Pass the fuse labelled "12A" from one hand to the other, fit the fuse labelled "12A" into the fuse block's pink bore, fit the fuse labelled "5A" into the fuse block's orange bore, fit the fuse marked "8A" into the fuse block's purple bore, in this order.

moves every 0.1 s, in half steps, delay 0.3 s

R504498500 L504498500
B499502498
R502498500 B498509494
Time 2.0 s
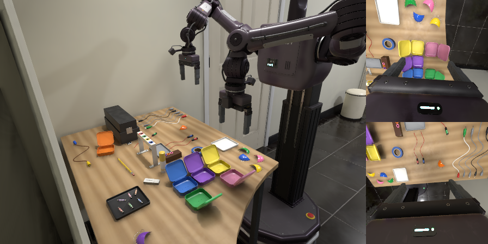C524 R506573527500600500445500583110e537488594 L542594437500600500555500417110e610507412

B496518487
B493526481
B491534475
B490542470
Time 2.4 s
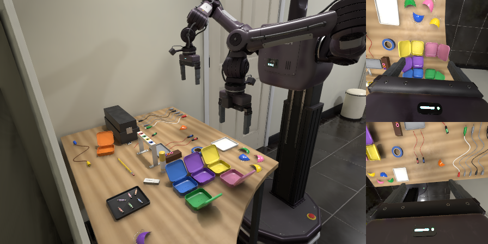C524 R508574528501600500447500585110e542488593 L543594437501600500554499416110e611507410

B489549465
B487555461
B486559458
B486562455
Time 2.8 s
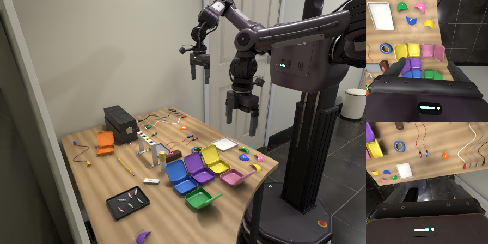C524 R523573526500600500454500589110e561487588 L549594432500600500546500411110e614507399

B486565453
B485566452
B485566452
B486565453
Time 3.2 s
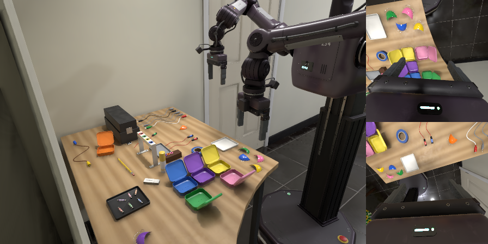C524 R543573521500600500467500594110e590488577 L557594424500600500533500406110e616507384

B486564454
B486560457
B487555460
B488550464
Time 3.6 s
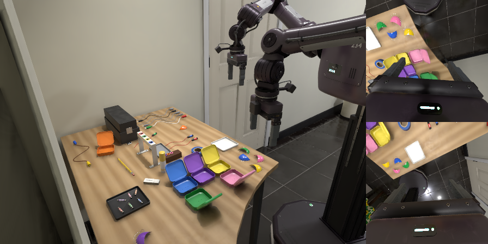C524 R564573513500600500481500598110e619488562 L563594415500600500519500402110e616507367

L500500502 B490543469
B491536474
B493528479
B495520485
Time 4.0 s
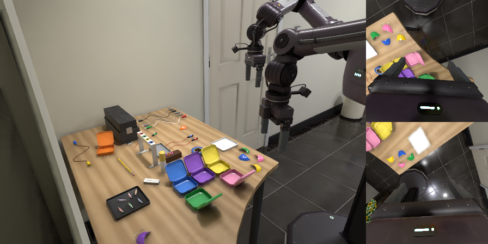C524 R578573505500600500491500600110e636488550 L568594408500600500509500400110e615507356

B497511492
B500505496
B505505495
B511510489
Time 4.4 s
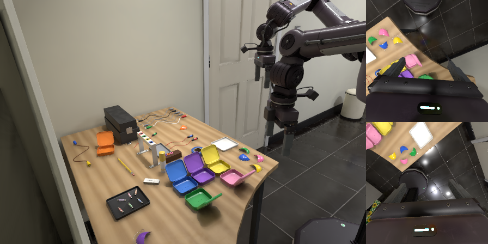C524 R586573500500600500497500600110e648488540 L569594404500600500503500400110e614507348

B517518482
B524525476
B529531471
B534535466
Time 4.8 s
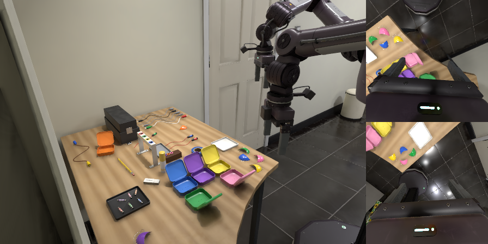C524 R585573501500600500500500600110e648488539 L566594405500600499500499400110e610507347

B539539461
B543542457
B545545454
B547546453
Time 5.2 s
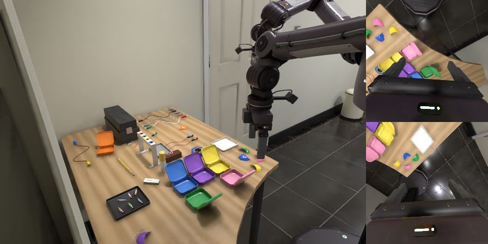C524 R577573495500600500511500599110e643488526 L547594402500600500489500401110e584507340

B548547452
B548547452
B547547452
B545545454
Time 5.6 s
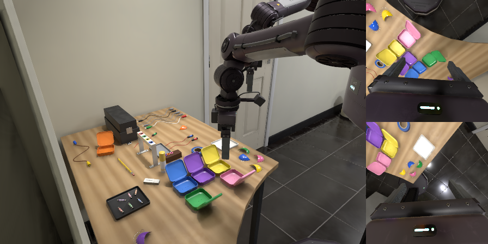C524 R566573491500600500525500597110e637488512 L524594403500600500475500403110e551507337

B542542457
B539539461
B535535466
B529530470
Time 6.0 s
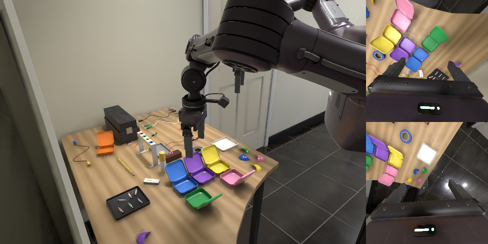C524 R556573488501600500539500592110e629488499 L501594408500600500462500408110e519507338

B523524476
B518518482
B512512488
hold
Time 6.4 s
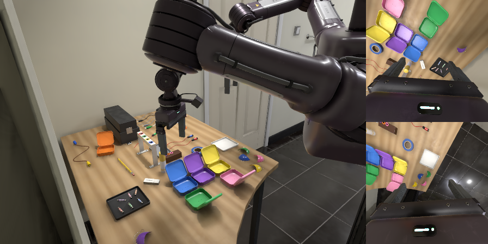C524 R549573487501600500546500589110e624488493 L487594412500600500454500411110e501507340

hold
hold
hold
hold
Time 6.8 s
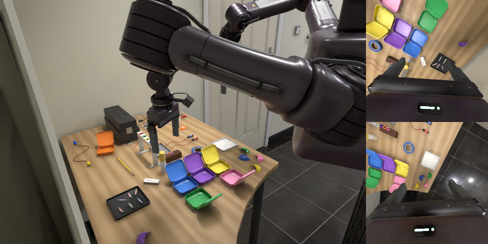C524 R547573487501600500549500587110e621488490 L483594414500600500451500413110e493507342

hold
hold
hold
hold
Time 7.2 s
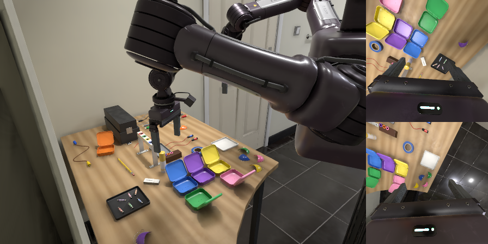C524 R547573488500600500549500587110e621488490 L484594414500600500451500413110e493507342

hold
hold
R500506498e492506500 L500506498e500510504
R500520498e492520500 L500522498e500524504
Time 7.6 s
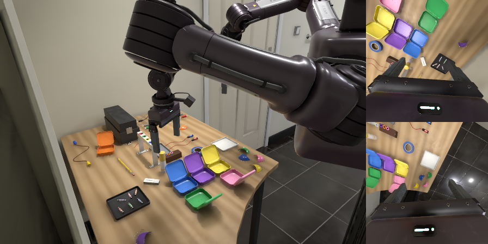C524 R547573487500600500549500587110e621488490 L484594414500600500451500413110e493507342

R502536496e492534500 L502538496e500538504
R502548496e492542502 L502548496e498546504
R502548498e492544502 L500548498e498546506
R500540498e494542500 L500542498e500544504
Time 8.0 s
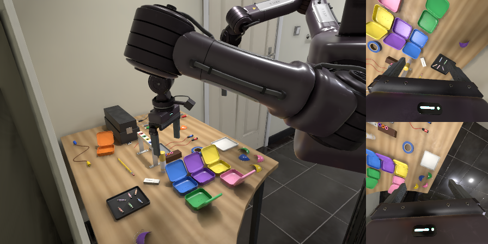C524 R547578487500600500549500587110e621492490 L483599414500600500451500413110e493511342

R500540496e494542500 L502540498e500544504
R502536496e494540500 L502536498e500542504
R502526498e496534496 L502526498e502536502
Re494518496
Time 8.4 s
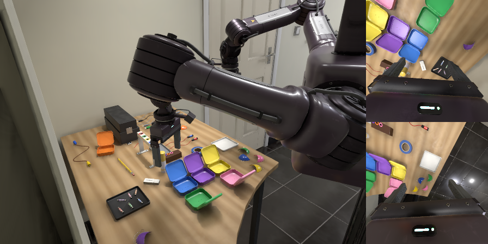C524 R547587488500600500549500587110e621499490 L483608414500600500451500413110e492519343

hold
L500498496
hold
hold
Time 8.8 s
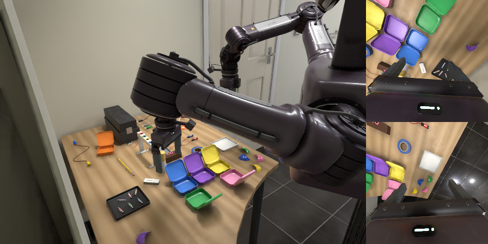C524 R547592488500600500549500587110e621506490 L483612414500600500451500413110e493525342

R492500492492500512500 L482510498500506500460e502498510
R484500486483500526500 L458520497500514500460e502502514
R482498486479500529500 L438530500500520500460e499512520
R480498485479500529500 L424538500500524500500e497522528
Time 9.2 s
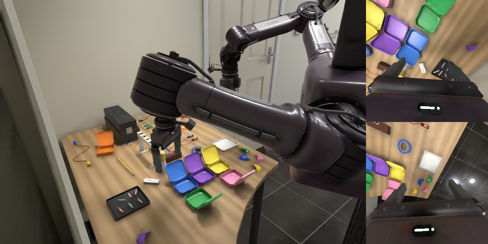C524 R546592487497600497549504587110e623508491 L482614414500600500450500414110e493525343

R478496485479500529500 L418542498500528500460e499524534
R480496483479500529500 L416542496502528502460e499526538
R482496482479500529500 L418540496502526502460e501530544
R482496484479500527500 L420538498502526502460e501544548
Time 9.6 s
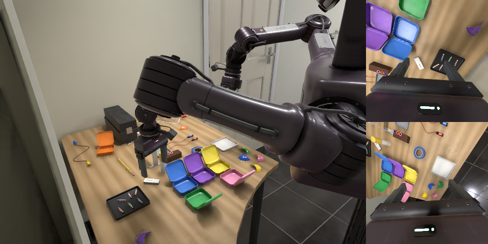C524 R542592484475595482545528585110e635521496 L466622414501600499435500424075e493529348

R482496486479500527500 L428538498500524502467e503556550
R480494485479502529500 L440538496500520500500e507558552
R480494483479502529500 L462532497502514500500
R480494483479500529500 L482526498502508502500
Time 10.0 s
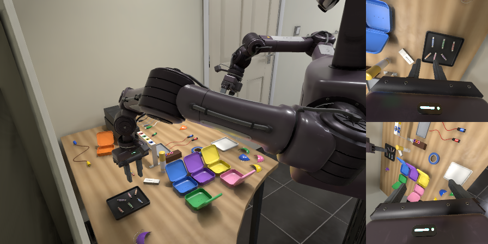C524 R538591482457585469538548579110e642533499 L450629414500600500422500437024e493534355

R482492484479500529500 L494516498
R482492484479500529500
R480494483481502530500
R478494483481502528500
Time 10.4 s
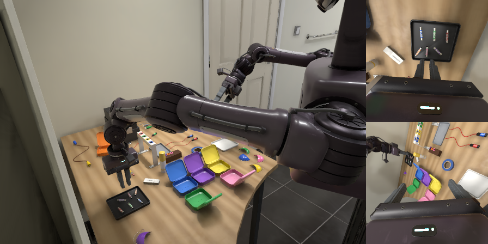C524 R532590478438565455523569568110e650556498 L442637414500600500417500445013e493544362

R476492481479500527500
R473492479479500529500
R463494473479502529500e498518496
R455494469483502526500e486502508
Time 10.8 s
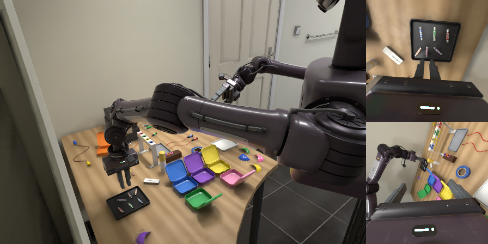C524 R528589475427545449509581558110e653567495 L442637414500600500417500444013e493544362

R457498469494502512500
R463504475506504496500e463492521
R467506479510504490500e452518517
R471506479514502484500e442538512
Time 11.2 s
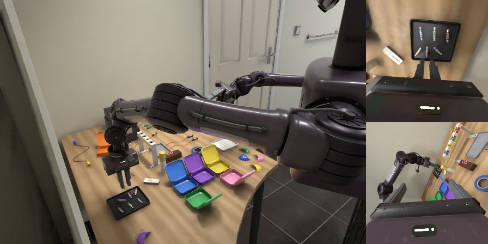C524 R517588469420523445493588546110e650571496 L442637414500600500417500444013e493544362

R473508479519500476500e428534516
R477508479521500473500
R478508483523500473500
R480508485525500473500
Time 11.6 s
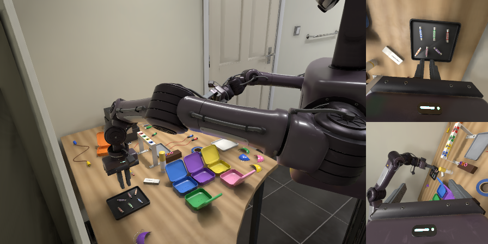C524 R511590466422535448502584554110e643575498 L442637414500600500417500444013e493544362

R484506488525500473500
R486506488523500473500e406476509
R486506488523500473500e408460508
R488502492519500478500e430464504
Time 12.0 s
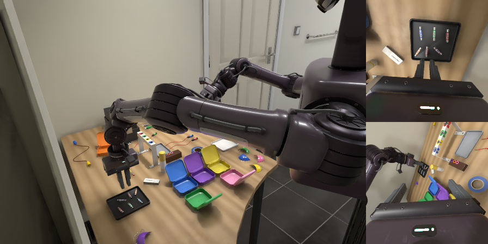C524 R505593462433561458520570569110e619578502 L442637414500600500417500444013e493544362

Re462482499
hold
R504498498500500500500
hold
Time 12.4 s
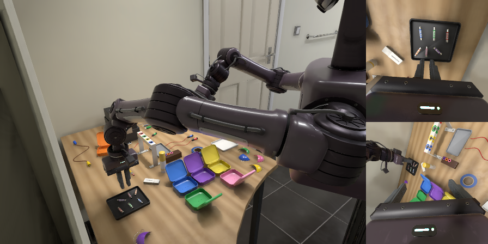C524 R503594461444575466530557577110e607571503 L442637414500600500417500444013e493544362

hold
hold
hold
R502496496 L504498492
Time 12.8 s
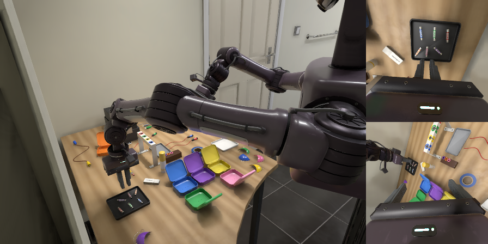C524 R503594461444576466530557577110e606571503 L442637414500600500417500444013e493543362

R502496494
L504498494
hold
hold
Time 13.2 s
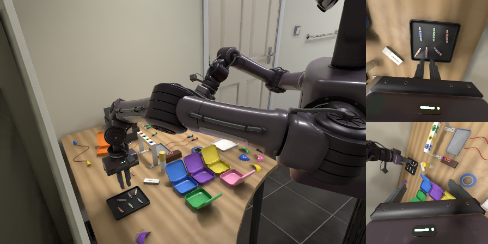C524 R503594461444576466530557577110e606571503 L442637414500600500417500444013e493543361

L506514494500498500503
L510530492
L510534492e500534504
L504530494e500542506
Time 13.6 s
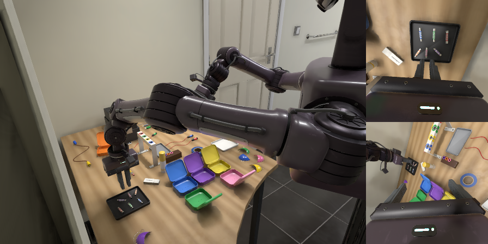C524 R503594461444576466530557577110e606571503 L443638413500600500417500444013e493544361

R502500498 L504526494e502532510
Re494502500 L504518496e506518512
L502506498
hold
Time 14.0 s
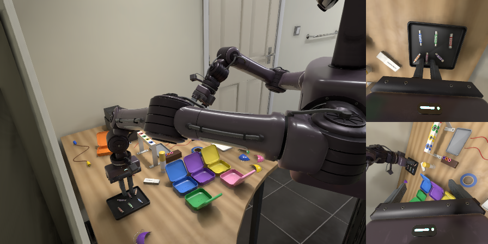C524 R503594460444576466530557577110e606570503 L444645413500600500417500444016e492550360

hold
hold
L504500498500500500500
L504498496500500500484
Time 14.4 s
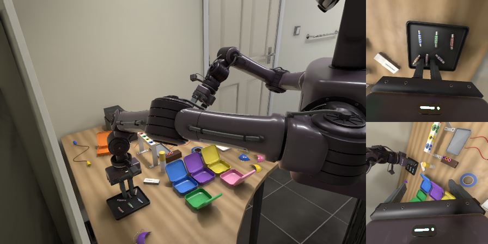C524 R503594461444576466530557577110e606571503 L443646413500600500417500443016e492550360

hold
hold
hold
hold
hold
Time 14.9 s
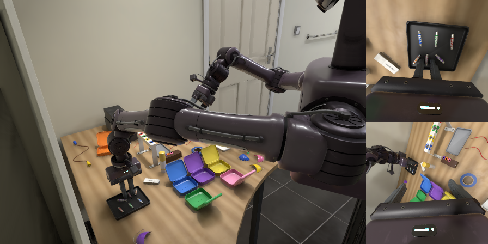C524 R503594461444576466530557577110e606571503 L444646413500600500417500444008e492550360

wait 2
R494484498492496492460e476484499 L502484498502506500500
R488470500484492486460e456468499 L502468498504516500500
R484464500482490482460e450458497 L502466500506526498500
R484464500483490480500e446446495 L504476500508532498500
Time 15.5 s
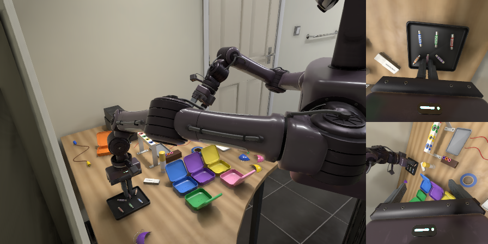C524 R503594461445576465530557576110e606571503 L444645413500600500417500444005e492550360

R482460498483490480460e450432491 L506478500508534500500
R482464496482490482460e454428487 L508478500508536500500
R484482490486494486460e462448489 L510478504508536500500
R488502486492498492467e474478489 L512480506510536500500
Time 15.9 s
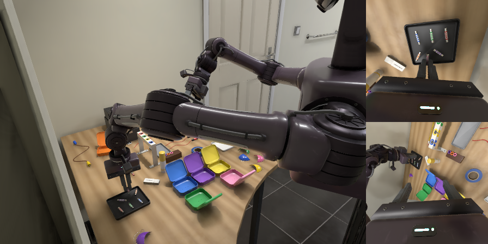C524 R498585461461577449534563569067e594558502 L444638413501600505406503466005e491544355

R494506490e484496494 L512480506510536500500
L512480508510536500500
L514482508510536502500e498500494
L516484508510536504500e498502494
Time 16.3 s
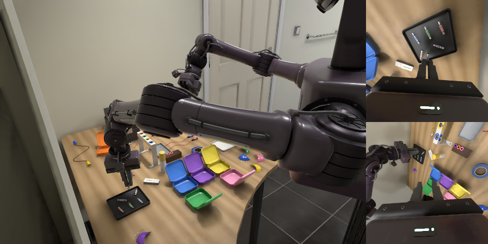C524 R495583459468575442537566566020e589551501 L446634415503599512400504493005e490540351

L514484508510534504500e498500494
L514482510510534502500e500494498
L516484510510536502500
L516486510510536504500
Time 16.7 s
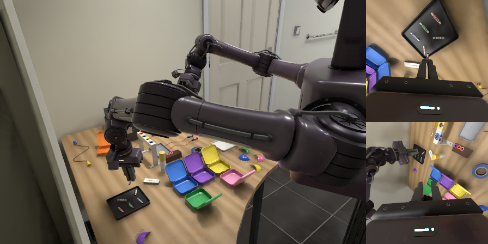C524 R495583459468575443537566566020e589551501 L448631417505598517402502518005e490538348

L516486510510534506500
L516484510510534506500
L516486508510536504500
L516486510510536504500
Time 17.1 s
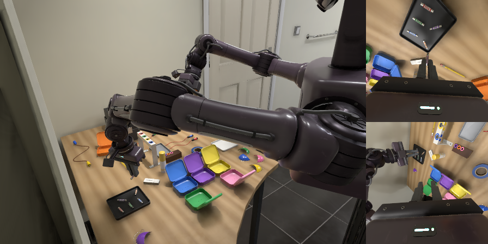C524 R495583459468575443537566566020e589551501 L451628420508597522410497544005e490536346

L516486510510534506500
R502498498500498500500 L518486510510534506500
L516486510510534506500e500504502
L516486510510536506500
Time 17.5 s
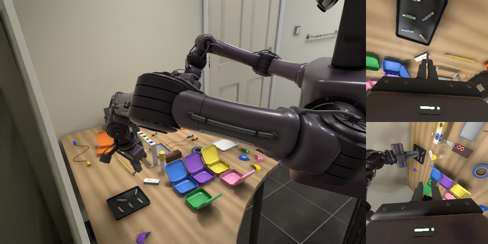C524 R495583459468575443537566566020e589551501 L454625423511595528428488568005e490533343

L518488510510536506500
L518486510512534506500
L516486510512534506500
L516486510512534506500
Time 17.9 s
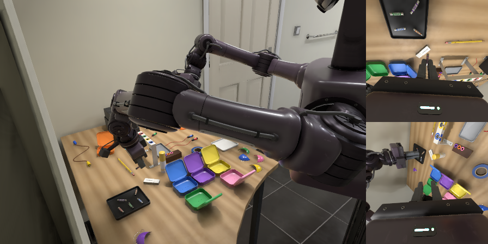C524 R495583459469575442536566566020e589551500 L457622425514594531447481583005e490533343

L518486510512534508500
L518486510512534508500
L518486510512534506500
L516486510510532506500e500504510
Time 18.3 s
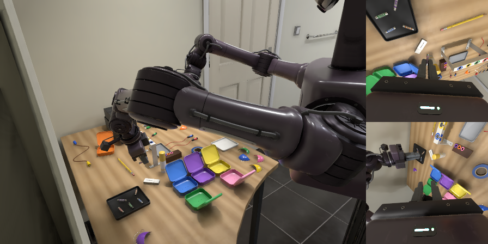C524 R495583459469575442536566566020e589551500 L461619429518592535475470592005e491530341

L510492504506520504500e498508508
hold
L502498498
hold
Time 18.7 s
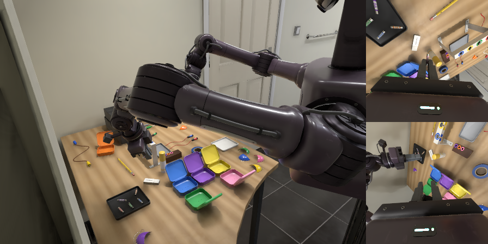C524 R495583459468575442536566566020e589551500 L464617431522590537497463593005e491530342

hold
hold
hold
L502498500
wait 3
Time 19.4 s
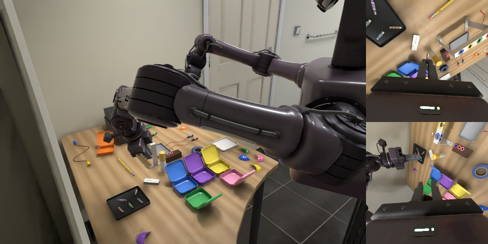C524 R495583459469575442536566566020e589551500 L464617431522590537497462593005e491530342

L508492502506516504500
L516488508512530508500
L518486510512534508500
L518486510512534506500
L518484510514534506500
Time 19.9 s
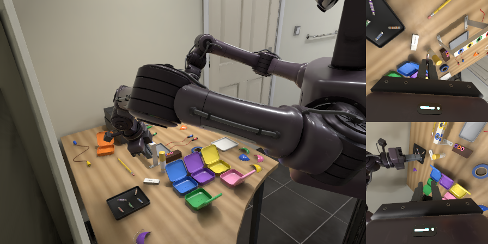C524 R495583459469575442536566566020e589551500 L465616432524589538505460591005e491529342

L518486510514534506500
L518486510514534508500
L516484510514532508500
L518484508516532506500
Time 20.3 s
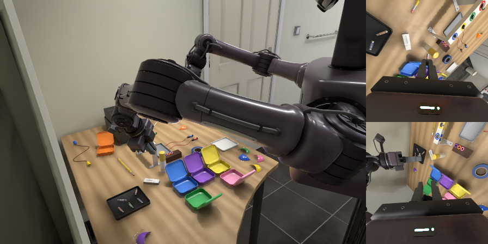C524 R495583459469575442536566566020e589551500 L469613435529587540531452582005e492528343

L518486508516534506500
L518486510516534506500
L518484510516532506500
L518484510516532506500
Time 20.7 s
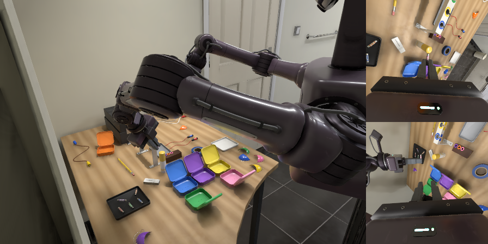C524 R495583459469575442536566566020e589551500 L472610437534585541550447568005e492527344

L520486511516532506500
L520486511518532506500
L518484510518532506500
L518484508518532504500
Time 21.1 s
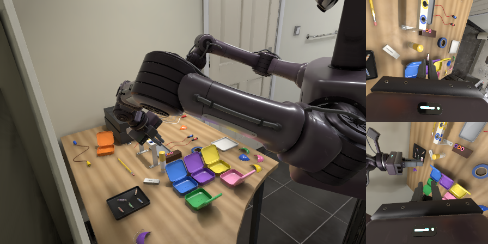C524 R495583459469575442536566566020e589551500 L475607440540582542568443546005e493526345

L518484508520532505500
L520484511520530505500
L520484511520530507500
L520484511520530507500
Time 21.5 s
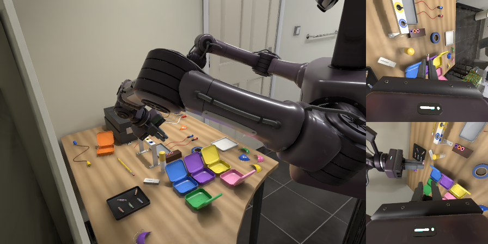C524 R495583459469575442536566566020e589551500 L479604442547578541579442520005e494525347

L518484510522530505500
L518484508522530503500
R502500498 L518484508522530505500
L520484511524528505500
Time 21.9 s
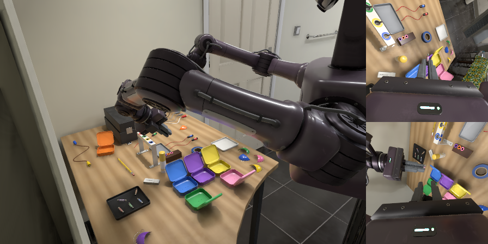C524 R495583459469575442536566566020e589551500 L483601445553574541583445492005e494525349

L520484511524528505500
L520484511526528503500
L520482511526526503500
L518482508526526505500
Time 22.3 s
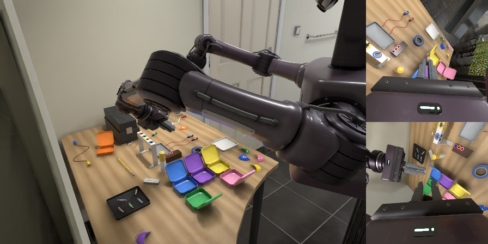C524 R496583459468575442536566566020e589551501 L487597448561568540579453461005e494527351

L520482509526524505500
L522484511520520503500
L520482511514514500500
L512488508508506500500
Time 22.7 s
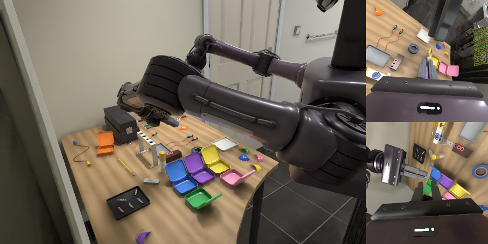C524 R495583459469575442536566566020e589551501 L491594451567562540570465437005e493529352

L506496502504502500500
hold
hold
L500498496
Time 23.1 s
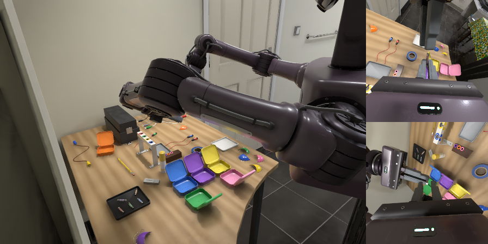C524 R496583460468575442536566566020e589551501 L494591454570559540564472428005e493530354

hold
L500498496
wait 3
R498508490
R494516482e496494500
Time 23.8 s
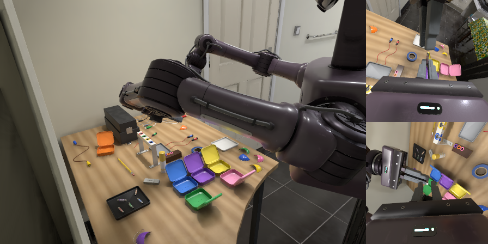C524 R496583459469575442536566566020e589551501 L494591453570559540564472428005e493530353

R494518482e496490496
R496512488e496494498
R498506490 L502498496
hold
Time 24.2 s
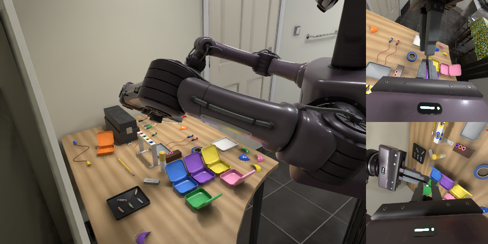C524 R494586457469575442536566566020e589550501 L494591453570559540564472428005e493530353

hold
R502500498502500500480
hold
R502498496500500500500
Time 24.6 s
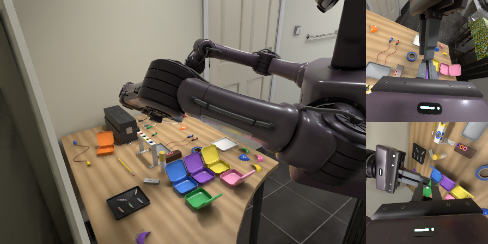C524 R494587456468575442536566566020e589550500 L494591453570559540564472428005e493530353

hold
R502498498
hold
hold
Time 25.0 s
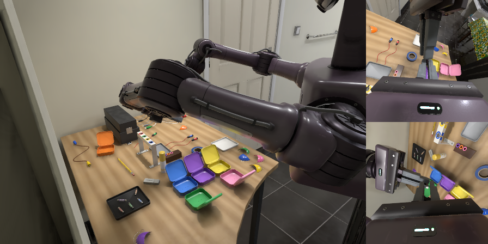C524 R494587456469576443536565566007e589550500 L494591453570559540564472428005e493530353

hold
L502500496500500500510
L502500496500500500509
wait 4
R504496500 L494496492
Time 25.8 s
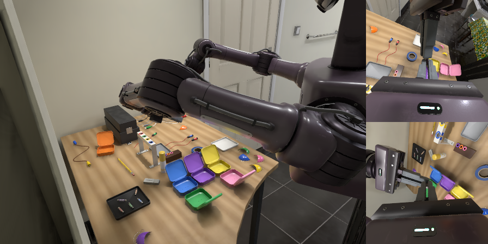C524 R494587456469576443536565566005e589550500 L494591453570559540564472428005e493530353

R506490504 L482494484
R502498510506498498500e492476496 L469502471494496504500
R492522516516496494500e476464487 L461518459482490512500
R484542518524494491500e463458479 L457532455474488515500
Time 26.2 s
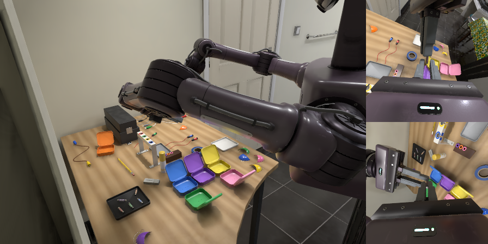C524 R494586457468576443536565566005e589549501 L492591452570559540564472428014e493530352

R480556517530494491500e449460469 L457542455472486517500
R475562519532492491500e445458463 L457546455472484517500
R475564519530492489500e439462454 L459548455473482519500
R475564519530492489500e435472448 L459548455473480519500
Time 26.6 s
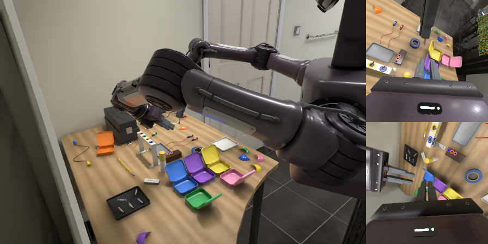C524 R492593461474584452537554576005e585543498 L484596444562570535571468438014e494526352

R475562519530492489500e434480442 L461546455473480519500
R475562519530492489500e430494436 L459546455475482519500
R477564519530492487500e428510430 L459548455477480521500
R480564517528492487500 L459546455477480521500
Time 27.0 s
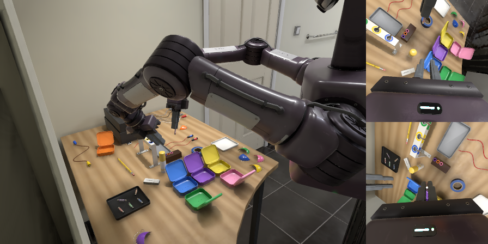C524 R485609466486596474535529589005e570534486 L473609433545586526585468458014e498520354

R484560516528492487500 L459544455477480521500
R490550510522494491500 L459546455479478523500
R496538504512496494500 L459544457479478523500
R502524500 L461544457481478524500e490532512
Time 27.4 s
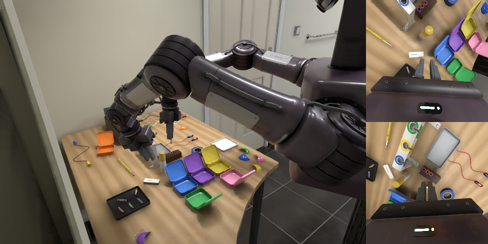C524 R480623471498600495531506595005e556537471 L463619424528595516594476477014e498522356

L461546459483478524500e486538506
L467544465485480522500e488540508
L479540477490484518500e490538510
L490528486494490510500e492532508
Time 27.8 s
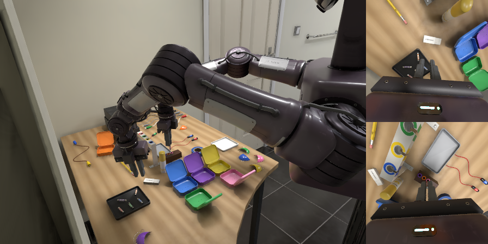C524 R479629471500600500529500596005e552541467 L455628415511599506599489494014e496525356

R504500500 L498510494
L502500498500500502500
hold
R506498498
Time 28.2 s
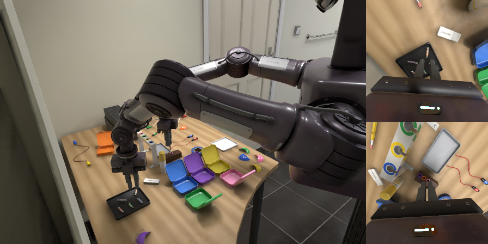C524 R479629471500600500529500596005e552541467 L450636411501600500600499504014e494531356

hold
hold
hold
hold
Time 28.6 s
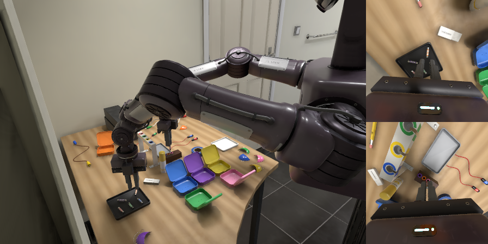C524 R479629471500600500529500596005e552541467 L450636411500600500600500504014e494531356

R506500500 L504500502
hold
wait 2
R508510500 L504514502
R512520500 L504530504500502500500e494540514
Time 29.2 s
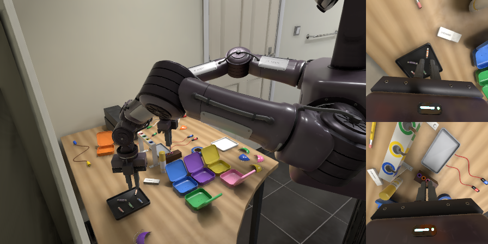C524 R479630472500600500529500596005e552541467 L450636411500600500600500504014e494532356

R510520500 L502534502e492548512
R506512500 L500530500e494544510
L502524500e496536508
L504516498e498528508
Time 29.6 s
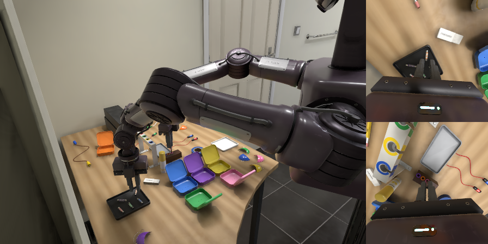C524 R480632472500600500529500596005e553542468 L451641412500600500600500503014e493535357

L502506498
R502500500
R502502500
R504504498 L504500498
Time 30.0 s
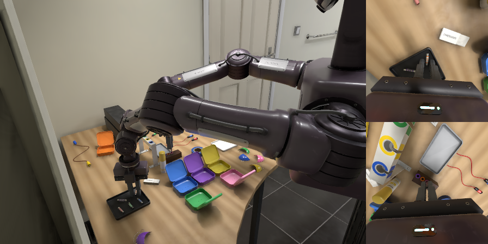C524 R480633472500600500529500596005e553543469 L450646412500600500600500503014e492542357

hold
hold
hold
R506510500 L504498500
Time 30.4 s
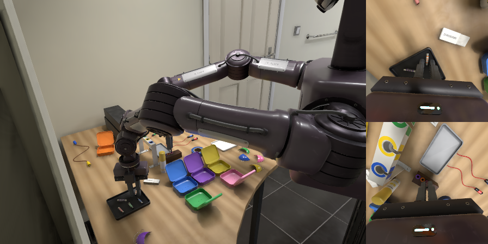C524 R480634472500600500529500596005e552543468 L450646412500600500600500503014e492542357

R506522500
R504524498
R502518498
R504508500 L502498498
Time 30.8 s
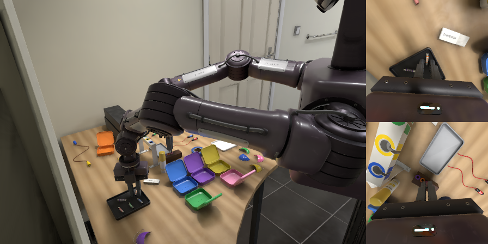C524 R480637472500600500529500596005e552545468 L451646412500600500600500503014e492542357

hold
R504498498
R504498498500500500510 L502498498500500500486
R504500498500500500508
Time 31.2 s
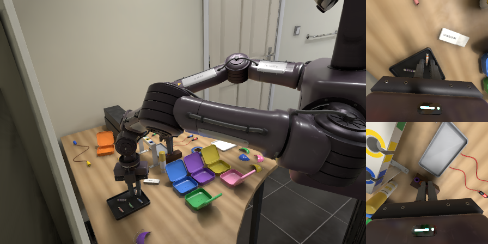C524 R480639472500600500529500596005e552546468 L451646412500600500600500503014e492542357

hold
hold
hold
hold
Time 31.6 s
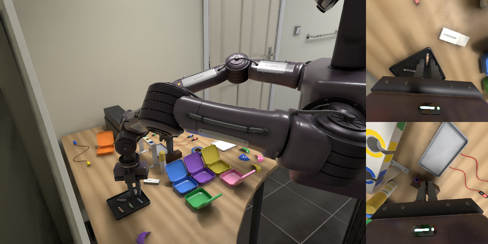C524 R480639472500600500529500596006e552547468 L450646412500600500600500503009e492542357

hold
hold
R508470498494498500507 L502474500502500502500e494508486
R510442494488494502500 L504448504508498506500
R516422490478490501500 L518432514516494510500
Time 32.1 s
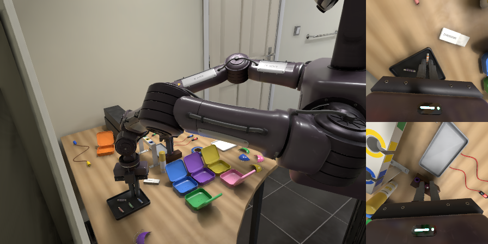C524 R480640472500600500529500596013e552547468 L450646412500600500600500503005e492542357

R524416485470488501500e518462516 L533424531524494515500
R526410483468486501500 L545428543530494517500
R526412483466486501500 L553438549530494517500
R526412483466486503500e518462506 L557442552530494517500
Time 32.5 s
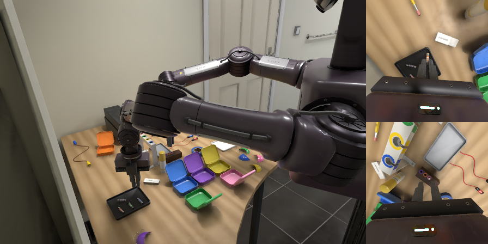C524 R482624470500599484522515596020e557538473 L454632416492599512600507507005e490536344

R526410485466486505500e522454505 L559444554530494515500
R528410483466486505500e520458501 L559444554530494515500
R528410483466488505500e514464496 L559444554530494515500
R529414481466488505500 L561444554530494515500
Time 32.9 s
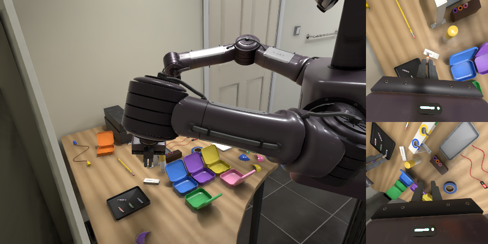C524 R487604466500592460511539591020e563528477 L466619427479592533597517514005e490532334

R525422481470490505500 L559444552530494515500
R519452476478492503500 L559442552530496515500
R513482474486494504500 L559442552530496515500
R508498482 L555448547528496513500
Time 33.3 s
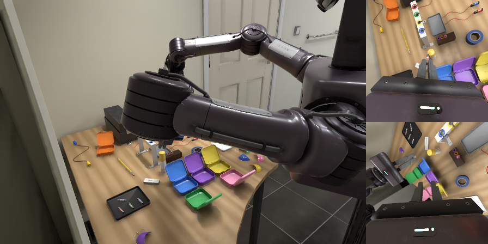C524 R492586463501579439501561579020e568521478 L478607439467579551594524524005e490530333

L549454541526496511500
R504500496 L539462531518498508500e507488528
L527474521510500504500
L516486510504500502500
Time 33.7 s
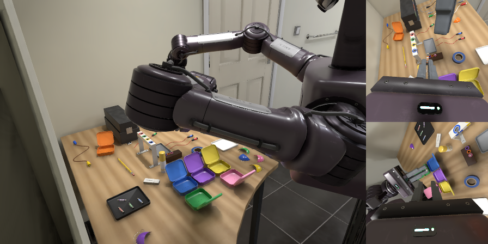C524 R494583460501575434498566575020e569521480 L490595450458563565591527532005e491528338

hold
L500498498
hold
hold
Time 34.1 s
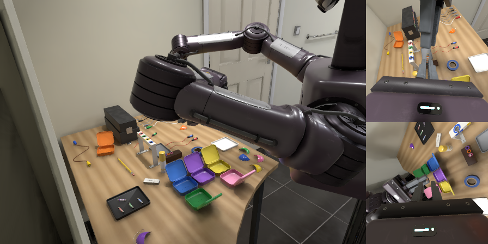C524 R494583460501575434498566575020e570522480 L494592453456559568590528534005e492526342

hold
R502500496
R502500494
hold
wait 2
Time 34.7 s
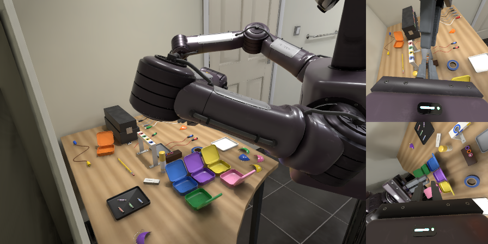C524 R494583459501575434498566575020e569522480 L494592453456559568590528533005e492526341

R502508490
R502518482 L502498498
R504518482
R504514486
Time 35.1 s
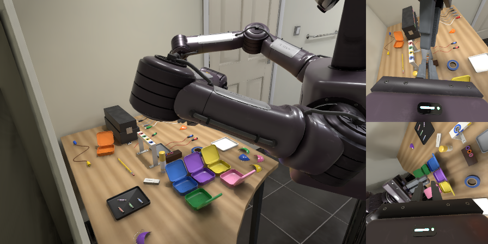C524 R494584459501575434498566575020e570522480 L494592453456559568590528533005e492526341

R504508490
hold
hold
R502498496500500500480
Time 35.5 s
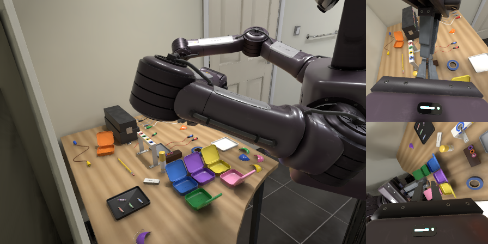C524 R494587456502575434498566575020e570525482 L494592453456559568590528533005e492526341

hold
hold
hold
hold
hold
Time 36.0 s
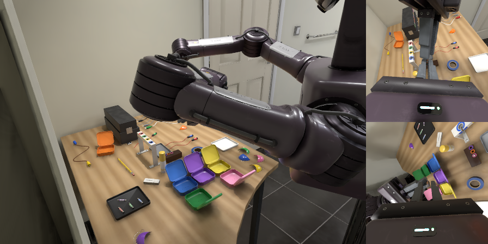C524 R494587456502575434498566575020e570525483 L494592453456559568590528534005e492526341

hold
hold
L502498498500500500510
L502498498500500500509
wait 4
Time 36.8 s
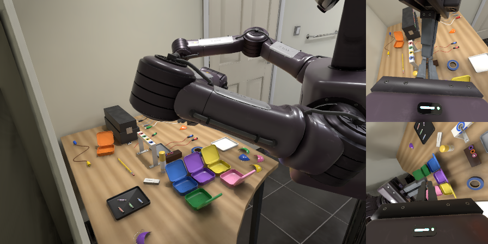C524 R494587456502575434498566575005e570525483 L494592453456559568590528534005e492526341

R504496500 L504498490
R504490506 L511494476
R498498512506498504500 L505500464498496494500
R490518514516490508500e486490482 L489514456497488480500
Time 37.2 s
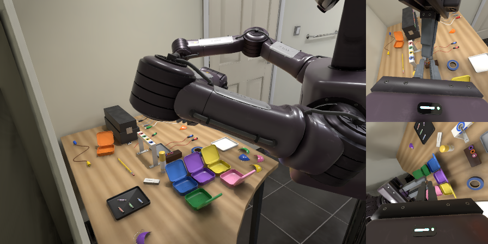C524 R494587456502575434498566575005e570525483 L494592452456560568590528534014e492526341

R484538514524486511500 L473526457497482472500
R480548511526484511500 L463532459495480470500
R480554511526482511500 L459534463493480470500
R482554514528482513500 L459534465493478472500
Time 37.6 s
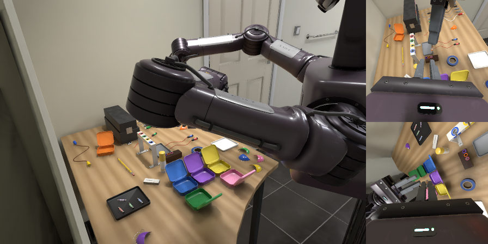C524 R492589459501580440492560580005e569523481 L493593445459565564590520539014e492527336

R482552514528482511500 L459534465493476472500
R482552512526482509500 L461532465493476474500
R480552511526480509500 L459532465493476474500e498508494
R482552514528480509500 L457534465491476474500e498508498
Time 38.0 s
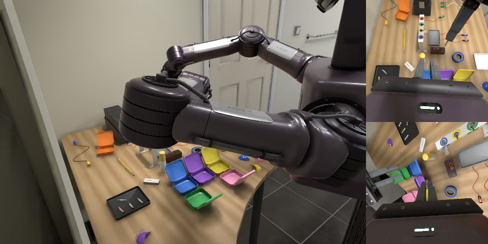C524 R487601462501591458476541588005e565524477 L483601437465576554585502553014e490531329

R482550514528480507500 L459532467491476476500
R482552512526480505500e467530467 L461532465491474478500
R482552512526480505500e467538469 L461532465489474478500
R484552512526480505500e469540469 L459532465489472478500
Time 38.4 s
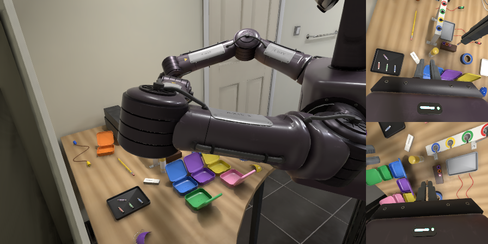C524 R482615466501598479459519589005e558527469 L472610429473587542571488569014e489535327

R490546510522484503500e473542473 L461532465489472480500
R498536506514492500500e480540483 L461530465488472482500
R502524502e488530490 L461530467486472482500
R504510500e492518492 L461532467486472482500
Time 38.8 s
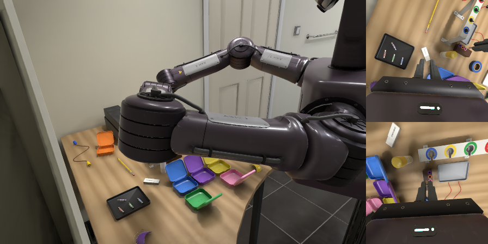C524 R478626468500600498446502584005e552534464 L463618421481594529552484584014e488537329

L461530467486472484500
L461530465484472486500
L461532465484470486500
L463534467484470488500
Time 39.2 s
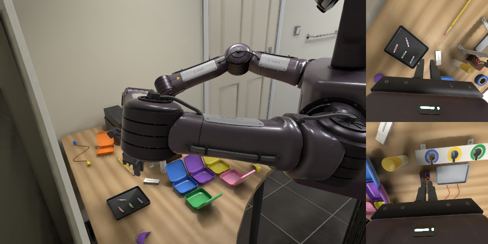C524 R477629468500600500445500583005e551537463 L453625413490598517531487594014e488540334

L469534471484474490500e508512566
L481532479488480492500
L490522490492488498500
L500512494496494500500
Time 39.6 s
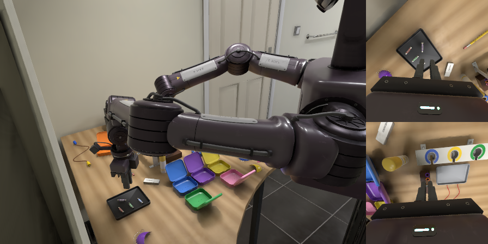C524 R477630468500600500445500583005e551537463 L445633406499600503508497600014e489543346

L502500498
hold
hold
hold
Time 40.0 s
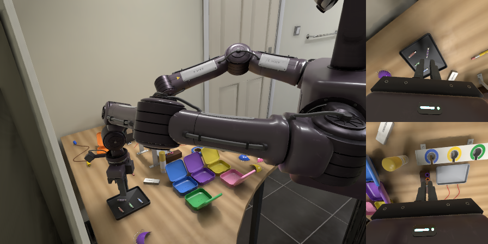C524 R477629468500600500445500583005e551537463 L443636405500600500502500600014e489545350

hold
R506500502
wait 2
R504498500
hold
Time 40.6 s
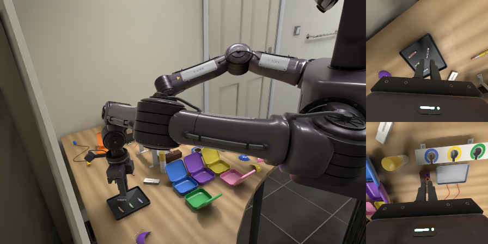C524 R477630469500600500445500583005e551537464 L443636405500600500502500600014e489545350

R504500500 L500500498
R506510502500498500500 L488512500500504500500
R506520504 L476526501500506500500
R504518504e494526500 L474532501500504500500
R504510502e494524498 L482530502500504500500
R506504500 L494526500
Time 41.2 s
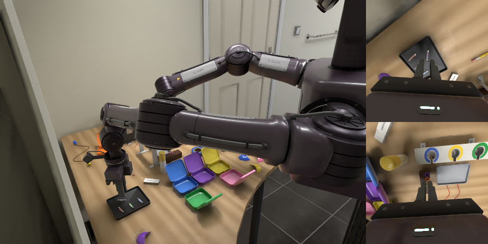C524 R478632469501600500444500583005e551539464 L440639405500600500505500600014e490548353

L502520498
hold
R504502498 L504502496
hold
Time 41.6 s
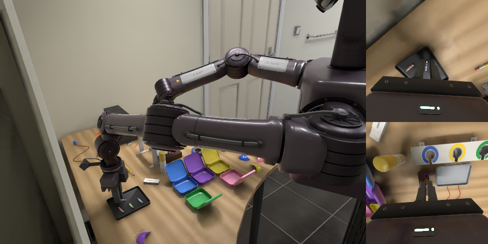C524 R478633470500600500444500583005e551541464 L437645406501600500507500600014e491553359

R504502500
hold
hold
hold
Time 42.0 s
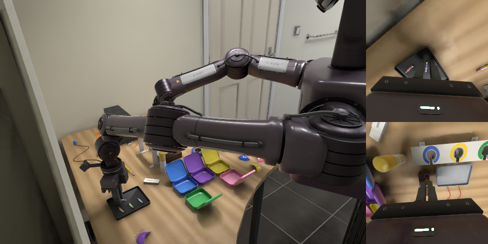C524 R478634469501600500444500583005e551541464 L437646406500600500507500600014e491553359

R504512500
R504524500 L504498498
R504524498
R504516498
R506510498500500502500
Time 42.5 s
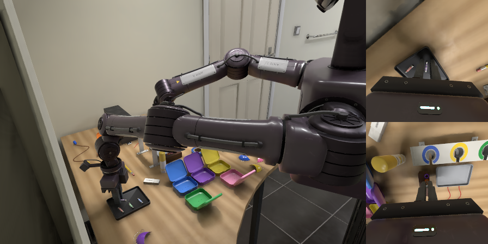C524 R478635470501600500444500583005e550542464 L437646406500600500507500600014e491553359

hold
hold
R504500500500500500510 L506498498500500500486
R504500500500500500508
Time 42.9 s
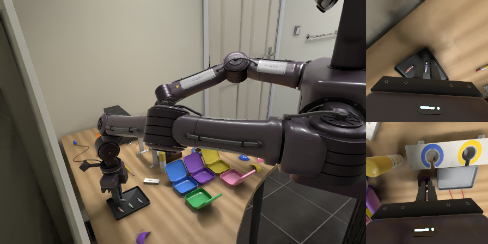C524 R478639469500600500444500583005e550545465 L437646406500600500507500600014e491553359

hold
hold
hold
hold
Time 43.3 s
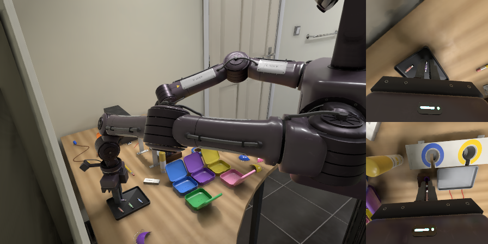C524 R478639469500600500444500583006e550545464 L437646406500600500507500600006e491553359

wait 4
L506498494
L508498494
hold
hold
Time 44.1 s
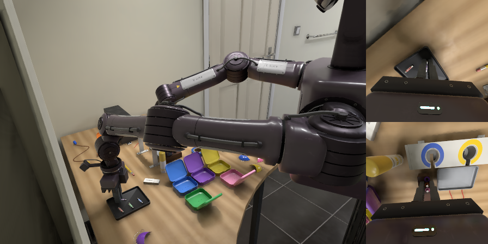C524 R478640469500600500444500583013e550545465 L437646405500600500507500600005e491553358

hold
R506470498500500500507 L506472500
R506446494500496502500 L510448502
R508446488498484506500 L528434509502496496500
R510460482494472510500 L546438517504492492500
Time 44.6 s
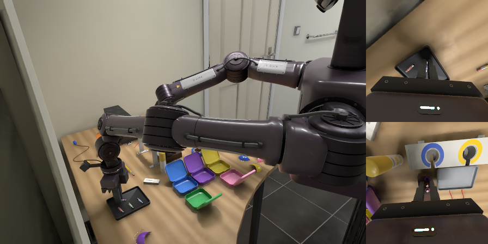C524 R478639469500600500444500583013e551543465 L437645405500600500507500600005e491551357

R509466480494468514500 L549450523508488484500e502478500
R509468478494466516500 L547464523511482476500e504486508
R509470474494466516500 L545472523513480472500e506492514
R509472472496466516500 L547474523513480472500e504498510
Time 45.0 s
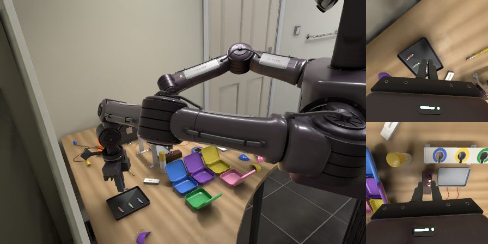C524 R478629467496600498435499576020e555537470 L442633408503600502504498600005e490545354

R509472472498466518500 L547474523511480472500e504496510
R511472472498468518500 L549474523509482472500e502496508
R511472472498468518500 L549472523509482472500e502498506
R509472472500466518500 L549472523509482470500e500502504
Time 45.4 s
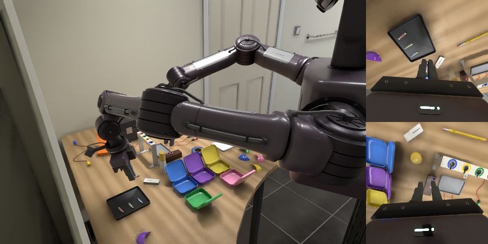C524 R480623462485599491418493557020e562531478 L451626414521597512488490599005e490542353

R511474470500468518500 L547474523507482470500e498504504
R511474470501468520500 L547474521507482470500e502504502
R511474470501468520500 L547472521505484470500e498502500
R511472470501468520500 L547472523505484468500e498504500
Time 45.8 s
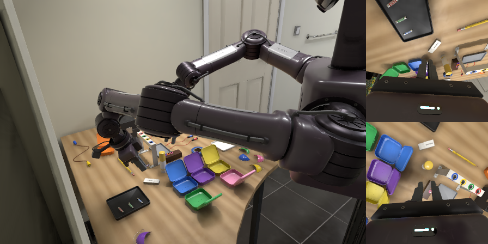C524 R481617456475596485408481534020e570527483 L461620419538589523472488595005e490540352

R511472472503470522500 L547472523505484468500e500516502
R509472472505470522500 L545472521505486470500e496518496
R509474470505470522500 L542476519503490476500e498510496
R509474470505470522500 L536478517500494484500
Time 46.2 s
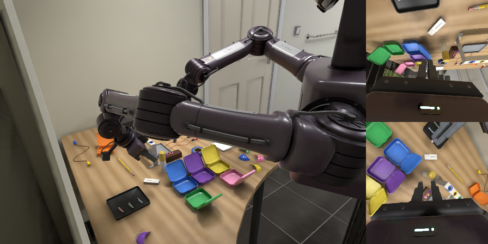C524 R484611448463590478407464508020e579524489 L472614425556576533455494589005e489542349

R511472470507472522500 L522486509500496492500
R511474470507472522500
R507474468507472524500
R505478468507474524500 L504500498
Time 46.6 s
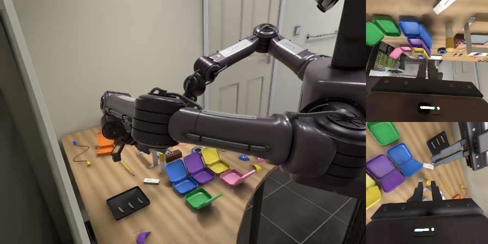C524 R485605442454585473415449485020e584522491 L480609430565566538449500586005e489543347

R499490470508480518500
R493502476506486514500
R494506484502492508500
hold
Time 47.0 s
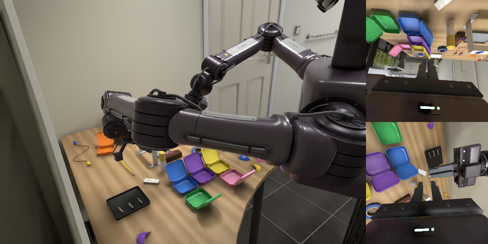C524 R486600436447578468429438467020e587522493 L480609430565565539449500586005e489543347

R502498500500500500500
hold
hold
hold
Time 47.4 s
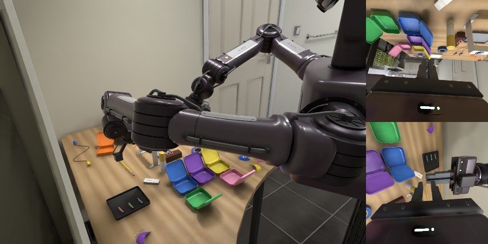C524 R485601433444576466435434461020e586523493 L480609430565565539449500586005e489544346

hold
R500498498 L502500500
hold
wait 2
R496508494
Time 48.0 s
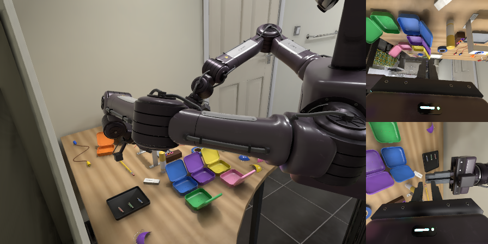C524 R485601433444576466435434461020e586523493 L480609430565565539449500586005e489543347

R488518492
R488520492
R492514494
R498506494
hold
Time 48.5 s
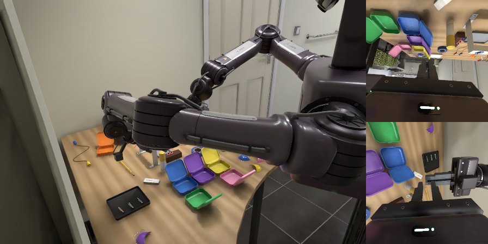C524 R483604432444576466435435461020e583525492 L480609430565565539449500586005e489543347

hold
R502498500500500500480
hold
hold
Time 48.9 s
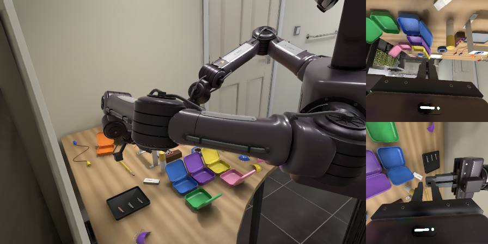C524 R482605431444576466435435461020e582525491 L480609430565565539449500586005e489543347

hold
hold
hold
hold
hold
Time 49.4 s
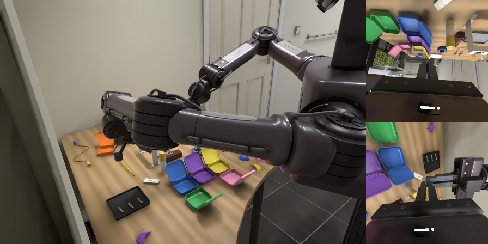C524 R482605431444576466435435461005e582525491 L480609430565565539449500586005e489543347

L504500498500500500510
L504500498500500500509
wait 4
R504494500 L496496494
R510488504 L482492486
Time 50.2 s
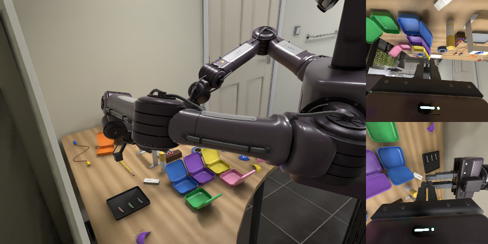C524 R482605431444576466435435461005e582525491 L480609430565565539449500586015e489544347

R510488512506494500500 L473486475
R505492522518484498500 L469476463
R499496530524476497500 L467472457
R495502532526474495500 L467472457
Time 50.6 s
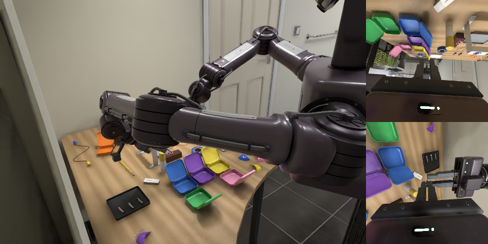C524 R483604432444576466435435460005e583524492 L477608428565565539449500586014e489541348

R491506534526474495500 L475476463
R491506534524472497500 L483482474
R493506534522472497500 L490488482
R493508536522472495500
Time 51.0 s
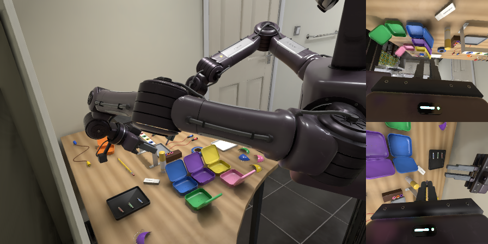C524 R482604439452583471443446439005e581520488 L469602419565565539448500586014e491535348

R491510534522472493500e469502477
R491512532522470493500e468514483
R493516530520470493500e466514481
R495518532518470492500e467508475
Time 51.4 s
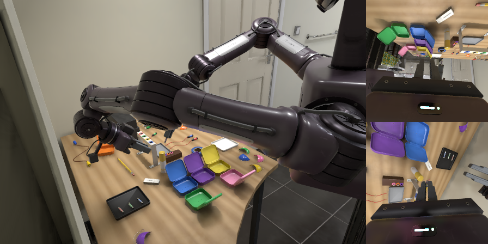C524 R480606447461589477457460419005e576517483 L466600416565565539449500586014e491534348

R495520530518470492500e465516477
R495522528518470492500e463524479
R495524526518470492500e461524475
R495526524516468490500e461524471
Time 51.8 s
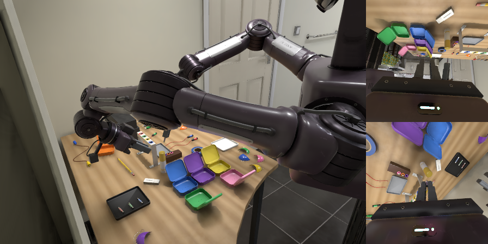C524 R478609453470594481473473408005e571519480 L466600416565565539449500586014e491534348

R497528522514468490500e459530469
R497528522514468490500e459536469
R499528522514468488500e459538465
R499528522514468488500e459540461
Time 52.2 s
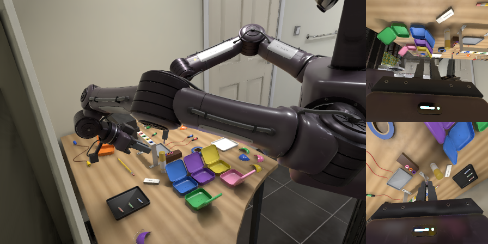C524 R476615459482598489498488401005e562525474 L466600416565565539449500586014e491534348

R499530520512468488500e457546455
R500530518510468488500e457546449
R502530514508472490500e463548453
R504530508506482494500e473542463
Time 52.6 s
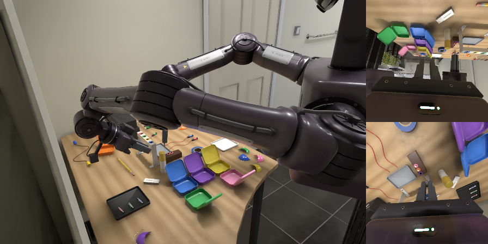C524 R475622464492600495522497402005e554533466 L466600416565565539449500586014e491534347

R504524502502492496500e483530476
Re488520482
R506500502
hold
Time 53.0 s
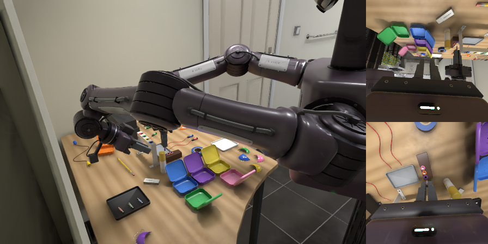C524 R475628467500600500538500407005e550539461 L466600416565565539449500586014e491534347

hold
hold
hold
R508500500
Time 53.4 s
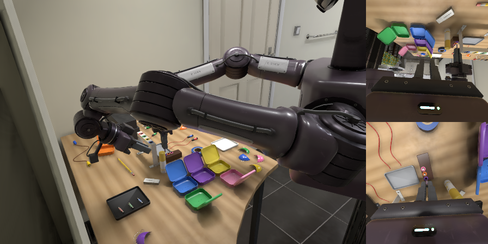C524 R474630467500600500539500408005e549540460 L466600416565565539449500586014e491534347

R508500500500498500500
L506498502
R506498500
L504500500
R506500500
R504512502
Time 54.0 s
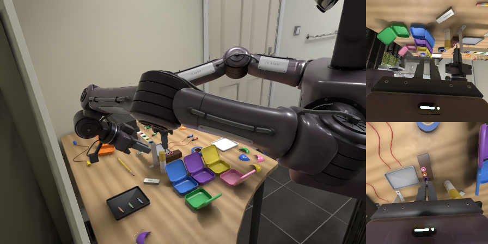C524 R475630467500600500540500408005e549540460 L466600416565565539449500586014e491534348

R502522504502502502500
R502518502
R504510500
hold
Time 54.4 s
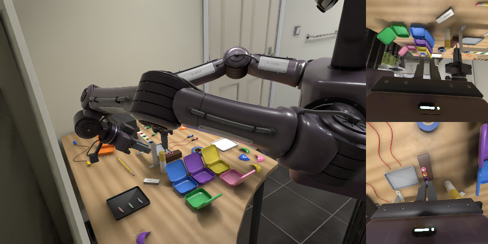C524 R475632467501600500540500408005e549541460 L466601416565565539449500586014e491534348

R504500500
hold
R508500500
hold
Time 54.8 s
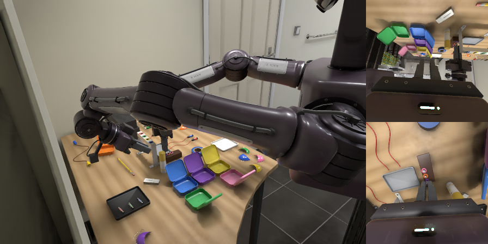C524 R474634468500600501539501408005e549542460 L466601416565565539449500586014e491534348

R504502500
hold
hold
hold
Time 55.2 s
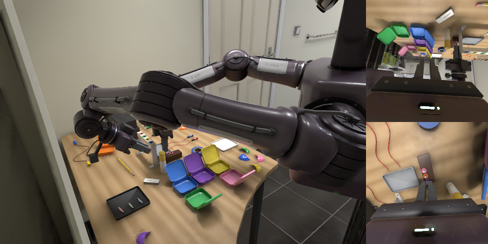C524 R475634468500600501539501408005e549542460 L466601416565565539449500586014e491534348

R506510500
R506522500e492536490
R506524500e492538488
R506520500500500500510e494526488
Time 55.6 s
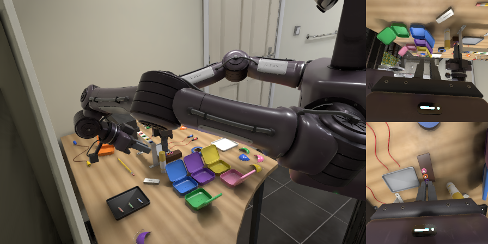C524 R474634468500600501539501408005e549543460 L466601416565565539449500586014e491534348

R506510500500500500508e494512490
Re496512488
hold
hold
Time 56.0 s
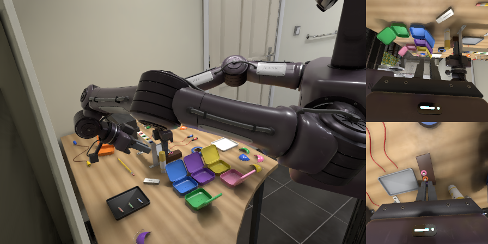C524 R474640468500600501539501408005e548547460 L466601416565565539449500586014e491534348

hold
hold
hold
R504478498 L506498500500500500536
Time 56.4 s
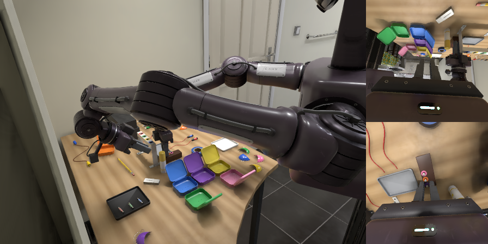C524 R474640468500600500539500408013e548548460 L466601416565565539449500586014e491534348

R506456498500500500537
R514434500
R522424501
R530426503
R534436503
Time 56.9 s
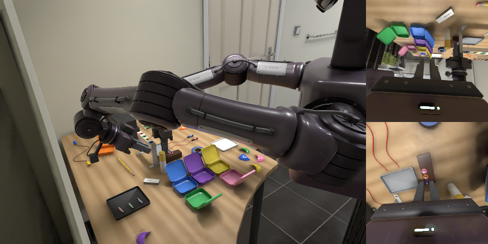C524 R475633467500600501539500408013e549542461 L466601416565565539449500586014e491534348

R530450503
R524464501
R514480498
hold
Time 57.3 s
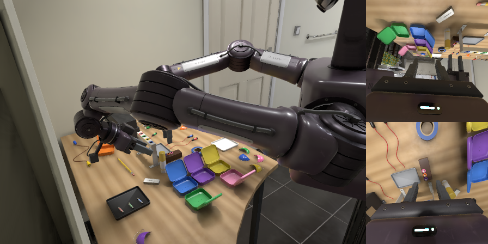C524 R479619468500600501539501408050e554534467 L467600416565565539449500586050e491534348

hold
hold
hold
hold
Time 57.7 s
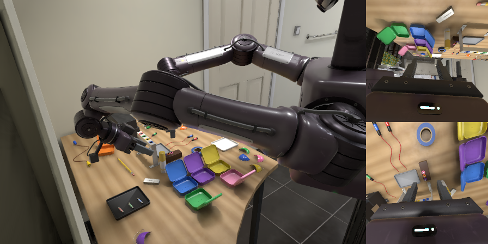C524 R482614468500600501539501408050e556530469 L467600416565565539449500586050e491534348

hold
hold
hold
hold
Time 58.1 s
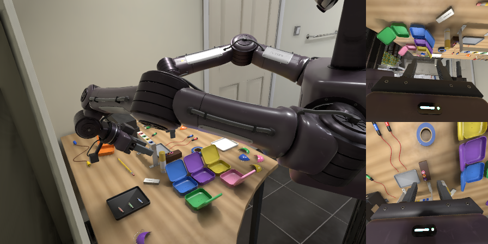C524 R482615468500600500539500408050e556530469 L467600417565565539449500586050e491534348

hold
hold
hold
hold
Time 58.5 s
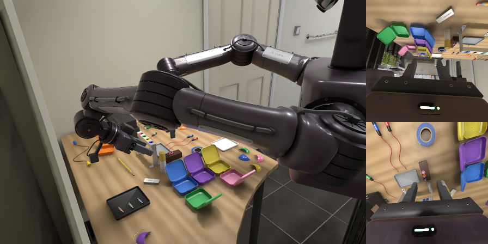C524 R482615468500600500539500408050e556530469 L466600416565565539449500586050e491534348

done
